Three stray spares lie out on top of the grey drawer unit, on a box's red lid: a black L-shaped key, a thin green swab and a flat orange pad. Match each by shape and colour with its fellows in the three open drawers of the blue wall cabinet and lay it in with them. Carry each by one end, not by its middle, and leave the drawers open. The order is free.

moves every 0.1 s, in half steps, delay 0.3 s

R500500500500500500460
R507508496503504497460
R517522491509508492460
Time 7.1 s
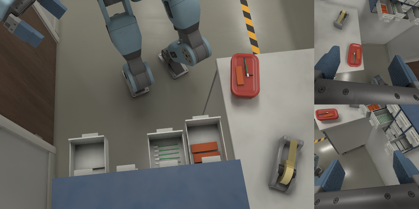C569 R435631346569561460475469408094e342681375 L575637385476556420403480515094e638686465

R527536485512512487460
R533544481515514484480
R540550478518516482500
R549556477518520480500
R556562479518524480500
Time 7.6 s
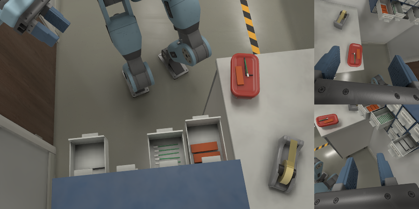C569 R441638343571558460465480409034e344687376 L575637385476556420403480515094e638686465

R560566480521524479500
R564566481521524479500e543554496
R569566485520526481500e557560490
R576568489518528482500
R581568495517528484500
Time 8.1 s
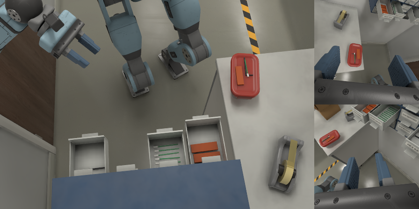C569 R456656337572552455444505417034e352700376 L575637386477556420403480515094e638686465

R582566499517526486500
R585564502514526489500
R586562507513526491500
R586558513512526495500
R575546516509520498500
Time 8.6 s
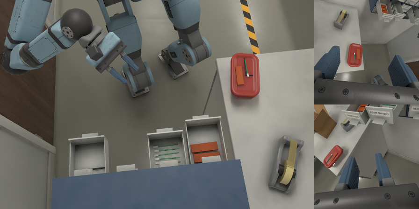C569 R479675335567550445427527437034e374718374 L575637385477556420403480515094e638686465

R556532515504514499500
R546524514504512499500e529494479
R544522513504510499500e478424418
R540522512504510501500e455366378
R536524511503508503500e471350379
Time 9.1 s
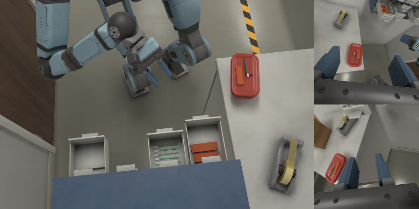C569 R498686339557553438418533453034e395727373 L575637386476556420403480515094e638686465

R536522511503508503500e500364400
R536520513503510503500e527390424
R538520513503510503500e546418445
R556526521505512506500e581440453
R576534533504516507500e621462463
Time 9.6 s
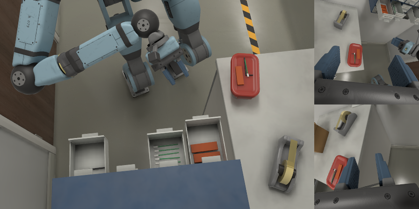C569 R509692343550555433413532462034e393693345 L575637385476556420403480515094e638686464

R588536541503516511500e640476477
R591534546504516514500e648466485
R588530549502516515500e652444493
R587526551501516517500e651434503
R589524551501514517500e649430517
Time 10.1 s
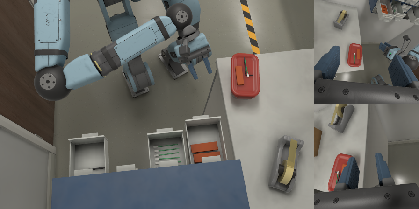C569 R530701352535561429406526476034e426681337 L575637385477556420403480515094e638686464

R587522553501512519500e643428530
R578520552499512518500e636428542
R569516548499510516500e617426547
R559510540500508515500e600430550
R548508535500506513500e580444549
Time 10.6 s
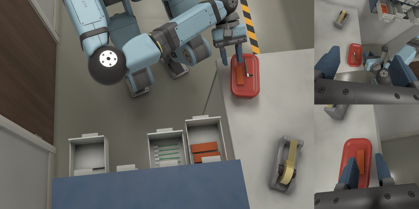C569 R553708366514564425401509489034e467661343 L575638385477556420403480515094e638686465

R531506522e549470533
R510502507501500502500e516488511
hold
hold
R501506498502500501478
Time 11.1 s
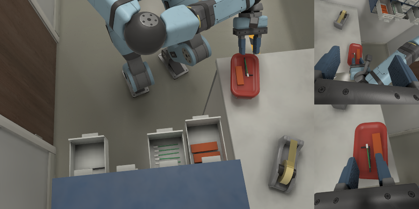C569 R564710373504565424400500494034e484649353 L575638386476556420403480515094e638686465

R501512496
R500514494
R500516492
R501524490502500499500
R499530489
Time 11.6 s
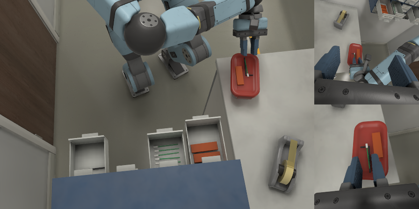C569 R564712372504566425400499494012e484650353 L575637385476556420403480515094e638686464

R498528491502500501500
R500522494
R501514498
hold
hold
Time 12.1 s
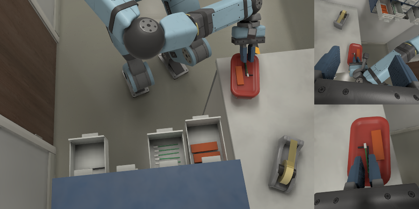C569 R564719370504567426400500494012e483654352 L575637385476556420403480515094e638686464

hold
R500498500500500500497
hold
hold
R500500500500500500497
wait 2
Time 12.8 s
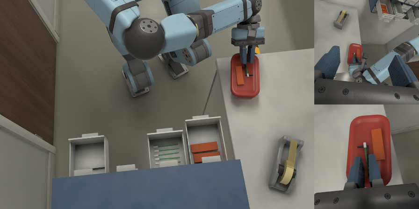C569 R564720370504567426400500494008e483655352 L575637385476556420403480515094e638686464

R500492500
R499480502
R499468504
R501462504
R501468502
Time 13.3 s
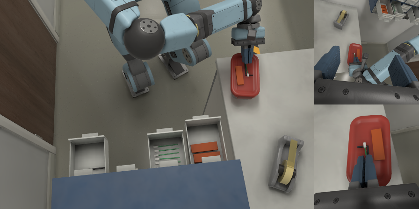C569 R564718370504567426400500494002e483653352 L575637385476556420403480515094e638686464

R499484502
hold
hold
R492486491
R481468480
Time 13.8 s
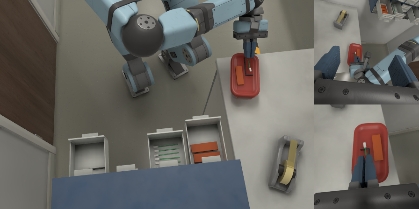C569 R564711371504567426400500494002e483650352 L575637385476556420403480515094e638686464

R468446466498498499500
R460428453e449426468
R455420447498500499500e445404473
R451420446e438416476
R448424443498500501500
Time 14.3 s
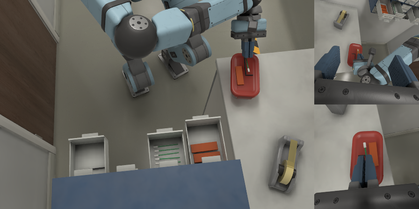C569 R559702365505566425400500493002e475640346 L575637385476556420403480515094e638686465

R445426438
R440432434500500500500
R439438432
R437446431
R436452429502500501500
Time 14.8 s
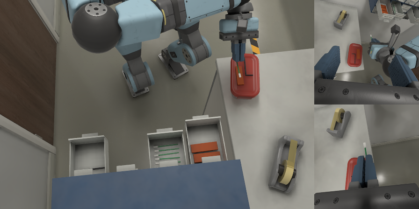C569 R544681349505565424400500493002e454623339 L575637385476556420403480515094e638686464

R433458424e403474490
R431464423502498501500
R429472423504498501500
R428482420504500501500e404516494
R426488418504500499500
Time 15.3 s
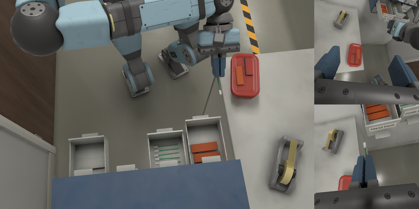C569 R526667329506566425400500492002e427616335 L575637385476556420403480515094e638686465

R428494420506500500500
R429500423506500502500
R434504428504500501500
R449504445504500499500
R465504463e467502507
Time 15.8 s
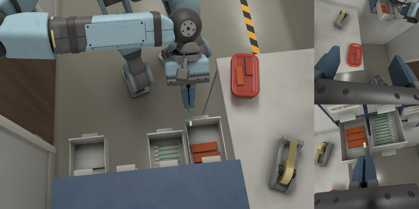C569 R506663307506570429400500491002e402621335 L575637385476556420403480515094e638686464

R483502480
hold
hold
hold
hold
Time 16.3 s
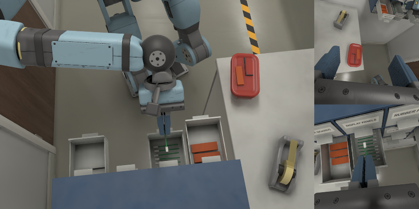C569 R495664296506572431400500491002e393623337 L575637385476556420403480515094e638686465

hold
hold
hold
R502500501
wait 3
R500510492502498501500
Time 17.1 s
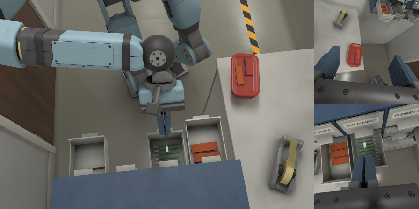C569 R496664296506572431400500491002e393622336 L575637385476556420403480515094e638686465

R501522482504498501500
R502536471506500502500
R503546468508500500500
R504548466510500501500
R503546468510500501500
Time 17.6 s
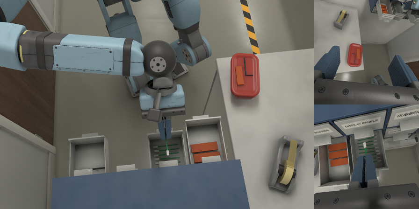C569 R496668292506574433400500491002e394625336 L575637386476556420403480515094e638686465

R502542473506500500500
R501538482504500499500
R501528488e507506498
R502520492
R501512496
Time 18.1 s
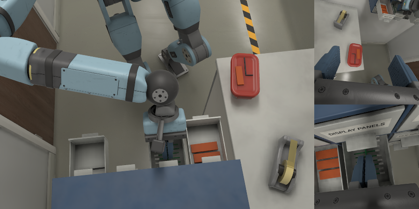C569 R497681284506579438400500491002e397631334 L575637385476556420403480515094e638686465

R499508498500500500532
hold
hold
hold
hold
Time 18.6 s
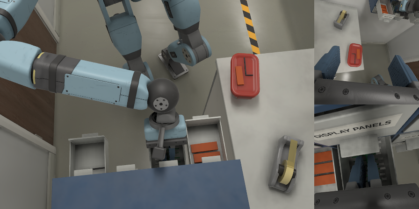C569 R497684283506579439400500491030e398632334 L575637385476556420403480515094e638686465

hold
R500482506
R500462515
R497442532494500500500
R500432550487500500500
R514434567485500500500
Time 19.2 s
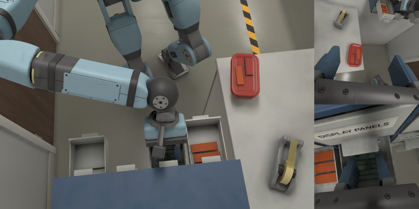C569 R497680284506579439400500491034e397630334 L575637385476556420403480515094e638686465

R530448574486502498500e522464502
R550470577490502499500e547468497
R564486579492502500500e569480493
R569498579494504500500e579486492
R567504578496504501500e585492494
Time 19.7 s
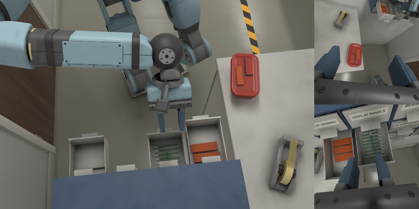C569 R503665303506571429400500491034e401622335 L575637386476556420403480515094e638686465

R567510578496504499500e590496498
R566516580496504499500e591496502
R565520577496502501500
R563526577496502501500
R563532575496504499500
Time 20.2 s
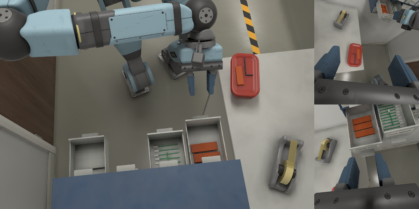C569 R522667325504567426400500495034e424619334 L575637385477556420403480515094e638686464

R561538574
R560544574498502499500e594514521
R556548571e595494532
R555554568500502500500e594500536
R553558568500504500500e594502542
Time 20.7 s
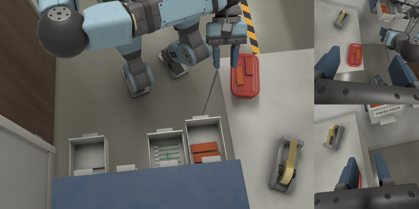C569 R539676346502564423400500498034e451623338 L575637385477556420403480515094e638686464

R552564565e589506545
R551566561500502500500e583526543
R548570558
R542574554502502499500
R536576546502502499500
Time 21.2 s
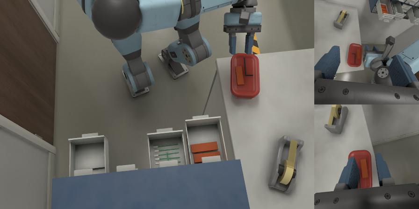C569 R554693364499564423400500501034e476625349 L575637386476556420403480515094e638686464

R532572534502502501500
R520560516
R510544503502500499500
R503522497
hold
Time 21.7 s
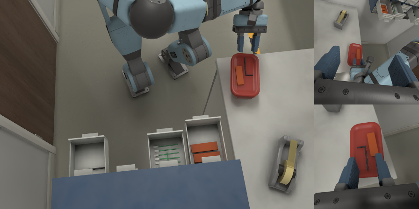C569 R563712375498565424400500503034e490640358 L575637386476556420403480515094e638686464

R500500500
hold
R500500500502500501480
R501502498
R499506496502500501500
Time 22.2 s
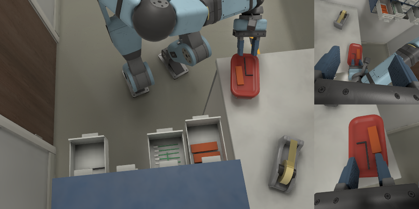C569 R564715375498565424400500503034e490642358 L575637386476556420403480515094e638686465

R499508496
R501508496
R502510494
R500514492
R500518492502500499500
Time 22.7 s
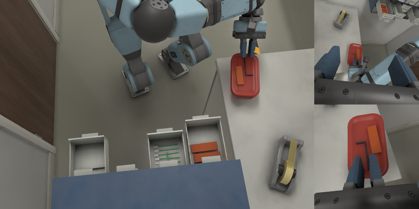C569 R564717374498566425400500503014e490643357 L575637385476556420403480515094e638686465

R500522494
R499514498
R500504500
hold
hold
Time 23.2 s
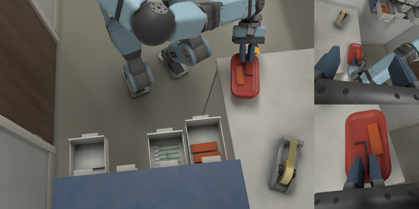C569 R564721372498567426400500503014e489646357 L575637385476556420403480515094e638686465

R500502500500500500496
hold
R500502500500500500496
R500502500500500500497
hold
R500502500501500502497
hold
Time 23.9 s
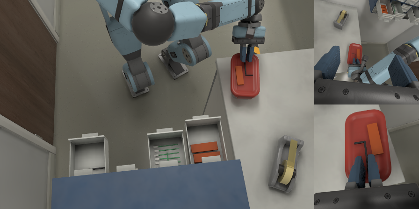C569 R564721372498567426400501503004e489646357 L575637386476556420403480515094e638686465

R500504500500500500500
R500500500500500500505
R502488501
R501472502
R499460504
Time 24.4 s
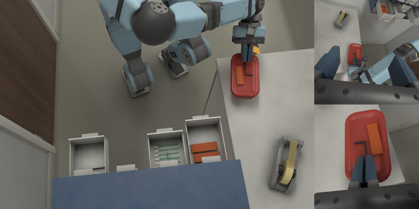C569 R564721372498567426400500503003e490646357 L575637386476556420403480515094e638686465

R498458506
R501474504
hold
hold
hold
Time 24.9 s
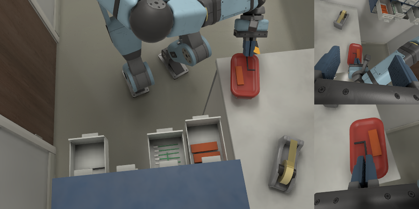C569 R564712373498567426400500503003e489641357 L575637386476556420403480515094e638686465

hold
hold
hold
R498500499
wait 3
R488492490
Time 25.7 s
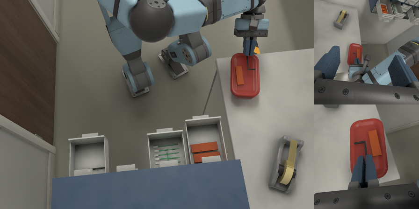C569 R564712373498567426400500503003e489641356 L575637385476556420403480515094e638686465

R473480479e473474479
R452466465498498499500e455462468
R436454454e435454458
R429450450e422452454
R428448447498498499500e418450459
R426446447
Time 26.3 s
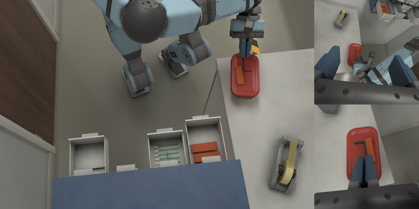C569 R556707368499566425400500502003e479633350 L575637386476556420403480515094e638686465

R426446447498498501500
R426446447
R424448446498498501500
R424450446e399456483
R424450446500498500500e395460488
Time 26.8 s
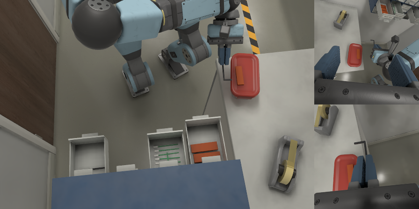C569 R535692353500565424400500499003e454620340 L575637385476556420403480515094e638686464

R424454446500498500500e393464494
R421458443500498500500
R419462441
R419464441500498500500
R419468443e385490514
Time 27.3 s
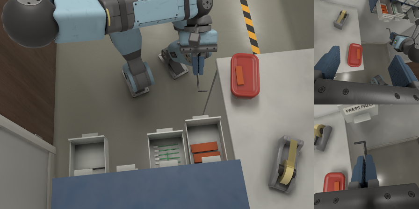C569 R514678338502565424400500497003e424611337 L575637386476556420403480515094e638686465

R417472442502498501500e387494521
R417476442e389504523
R416478440502498501500e392512528
R416484440504498501500e395518531
R415486442504498501500e400524535
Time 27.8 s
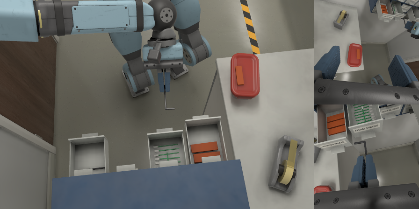C569 R491669322504566425400500495003e392610341 L575637386476556420403480515094e638686465

R415490442504498501500e408528537
R414494439504498501500e413530539
R416498440504498499500e419532541
R416502440506498500500e430532540
R426514441508498500500e447534530
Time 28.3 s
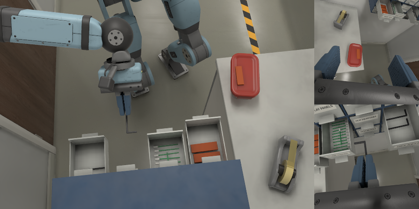C569 R467666305505569427400500493003e365616351 L575637386476556420403480515094e638686465

R440526441508498500500e467526519
R465542448510500501500
R488550457512500501500
R499552466510500503500
R502548473508500502500
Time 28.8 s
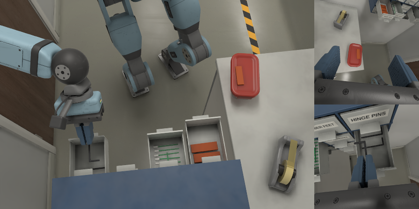C569 R447670288507574433400501491003e353624357 L575637386476556420403480515094e638686465

R501538482
R501528490
R501516496e503500497
R501506498500500500531e502496499
Re500498500
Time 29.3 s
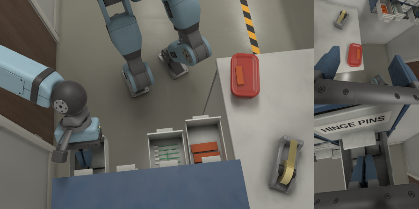C569 R447682280506578438400500491003e357626354 L575637385476556420403480515094e638686465

hold
R500500500
hold
hold
hold
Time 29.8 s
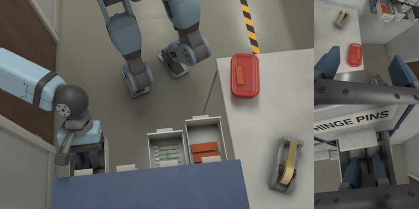C569 R447684280506578438400500491034e357626353 L575637385476556420403480515094e638686465

hold
R500484506
R500464515498500499500
R497440530492500498500
R503428547488500499500e476484524
R525436557485500500500
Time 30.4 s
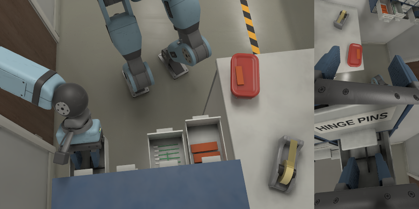C569 R447680281506578438400500491034e356625354 L575637385476556420403480515094e638686465

R550452563487502500500
R572474561490502499500
R583490558e560464466
R587498557496500501500e574460461
R587500559494502500500e580464461
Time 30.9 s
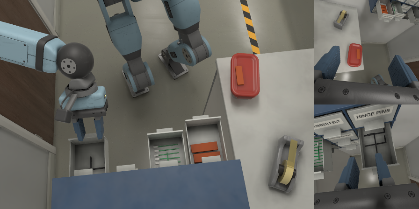C569 R456665297506570429400500491034e357620355 L575637386476556420403480515094e638686464

R587504559e586470463
R585506557496502499500e594472465
R585512558e599476467
R585516558496500499500e607484471
R583520558496502499500e609488476
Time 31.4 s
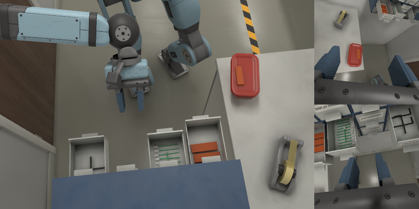C569 R480666313505567426400500493034e381611344 L575637385477556420403480515094e638686464

R583524558e613496479
R584528556498500499500e613500483
R581532557498500499500e614504490
R579536557e616512497
R578540554500502500500
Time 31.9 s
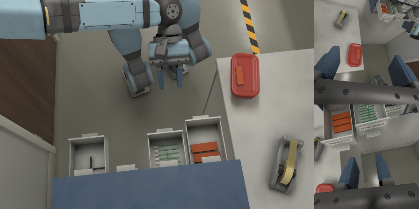C569 R504672330505565424400500494034e412608338 L575637385477556420403480515094e638686465

R576544554
R574546553
R572550553500502500500e602534514
R572554553e601534519
R572556553e597540524
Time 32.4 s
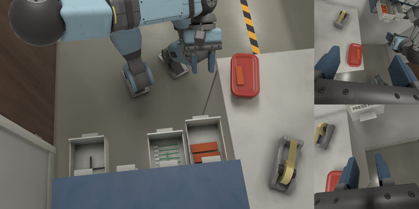C569 R526683345503564423400500496034e442614338 L575637385477556420403480515094e638686465

R570558552500500500500
R569558550
R566558546502502501500
R561562541
R553562532502500499500
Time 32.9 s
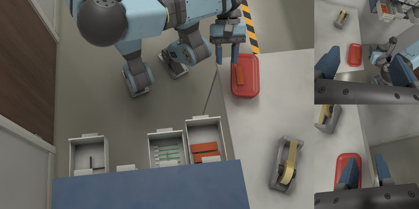C569 R546699359502564423400500497034e469626345 L575637385477556420403480515094e638686464

R533552514
R516540501502500499500
R505522497
hold
R500500500
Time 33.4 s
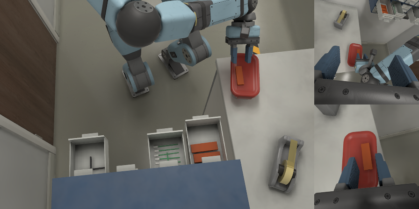C569 R557714366501566425400500498034e482639351 L575637385476556420403480515094e638686464

hold
R500500500500500500497
R501502498502500501497
R501506496
R499508496502500501500e500498500
R499508496
R500508494
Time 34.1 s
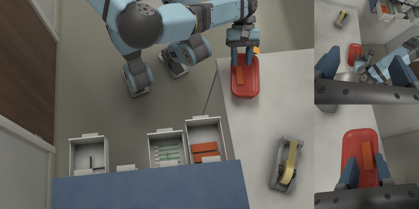C569 R558715366501566425400500498031e482640351 L575637385476556420403480515094e638686464

R500514494
R500518492
R502520494
R501514498
hold
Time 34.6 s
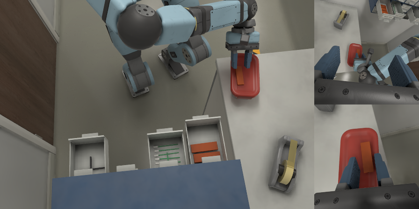C569 R558718364501567426400500498031e482641351 L575637385476556420403480515094e638686465

hold
hold
R501504498502500499496
hold
hold
R498504499500500500496
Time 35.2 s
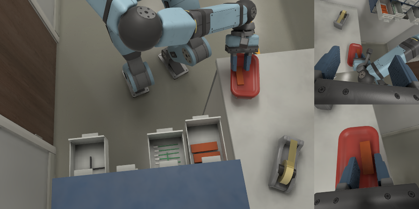C569 R558720363501567426400500498031e482642351 L575637386476556420403480515094e638686465

hold
R500504500500500500496
hold
R500504500500498500496
hold
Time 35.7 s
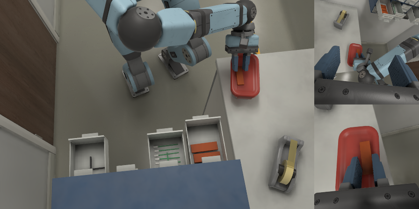C569 R558720363501567426400500498021e482642351 L575637386476556420403480515094e638686465

R501504498502500501496
R500500500
R502488501
R501474502500500500506
R499462504
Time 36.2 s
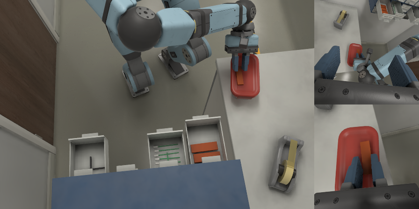C569 R558720363501567426400499498019e482642351 L575637386476556420403480515094e638686465

R498458506
R501474504
R500492500
R501500498
hold
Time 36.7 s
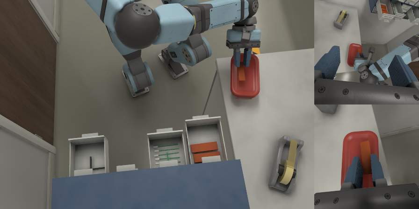C569 R558712364502567426400500498019e481637350 L575637386476556420403480515094e638686465

R500498500
R494486492
R489472480498500499500
R481450465
R474432455498498499500e456446481
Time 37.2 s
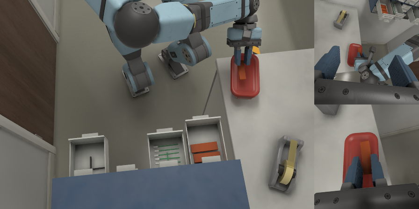C569 R558711364501567426400499498019e480637350 L575637385476556420403480515094e638686465

R470426447498498499500
R468424445498498499500
R466424440498498499500
R464426437498498501500
R463430435
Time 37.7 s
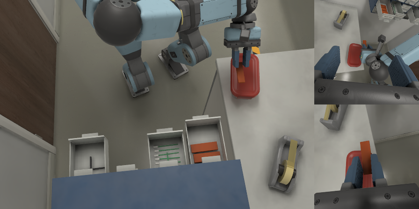C569 R551695353503566425400500496019e466623344 L575637386476556420403480515094e638686465

R462434432500498500500e429458487
R459440427e426464489
R458448425500498500500e426474489
R455456420502498501500e426482489
R453464417502498501500e426492489
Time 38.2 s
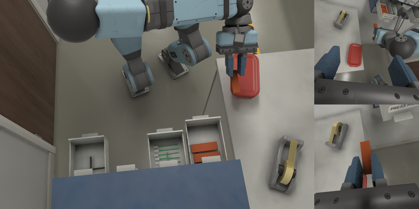C569 R541675335504565425400500494019e447612340 L575637385476556420403480515094e638686464

R452476417504496499500e428500489
R450490414506496500500e432506490
R455506418508498500500e444514492
R464524425508498500500e457522491
R478542439510498501500
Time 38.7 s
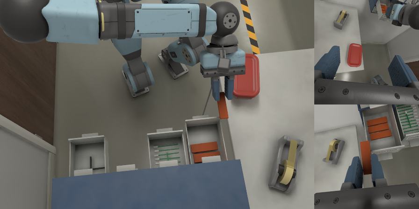C569 R528665312506568427400500492019e426610337 L575637386476556420403480515094e638686465

R488552455510500501500
R498552470508500500500
R502548478506500502500
R502538486
R500526492
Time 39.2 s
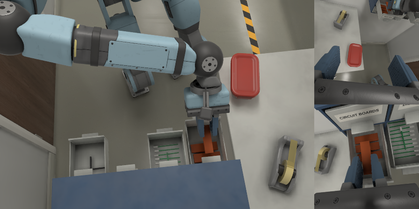C569 R521675295506574433400500491019e421618334 L575637385476556420403480515094e638686465

R501516496
R501506498501500498515
R500502500
hold
hold
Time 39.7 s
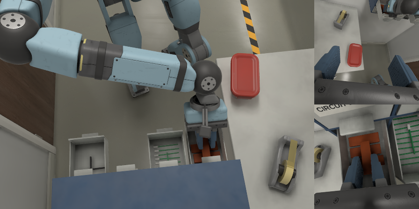C569 R521683292506576435400500490019e422622333 L575637385476556420403480515094e638686465

hold
hold
R500480506
R498458514e496472507
R497434530494500500500
R497418545485500500540
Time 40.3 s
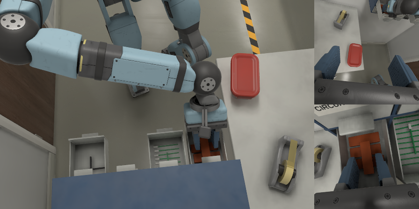C569 R521683292506576435400500490034e422622333 L575637385476556420403480515094e638686465

R495418559485500500540
R493430567488500499540
R494448557492500500529e494464513
R495468538496500501500e501472511
R498486520498500499500
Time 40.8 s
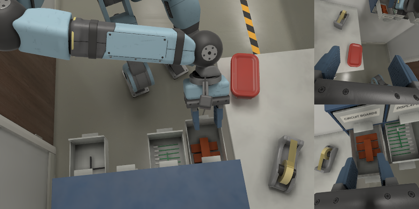C569 R520663304507569428400500490062e418610337 L575637386476556420403480515094e638686464

hold
hold
hold
hold
hold
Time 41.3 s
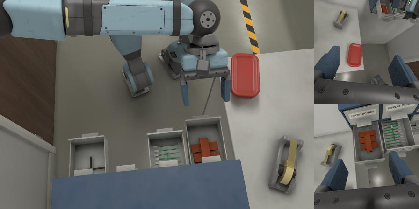C569 R519657311507567426400500490080e418606338 L575637385476556420403480515094e638686465

hold
hold
hold
hold
hold
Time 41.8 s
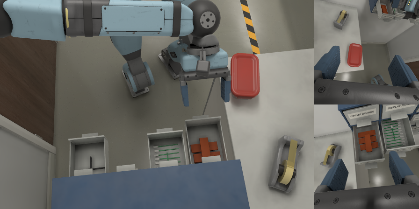C569 R519657311507567426400500490080e418606338 L575637385476556420403480515094e638686465

hold
hold
hold
hold
hold
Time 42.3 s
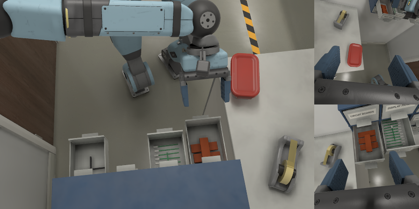C569 R519657311507567426400500490080e418606338 L575637385476556420403480515094e638686465

done
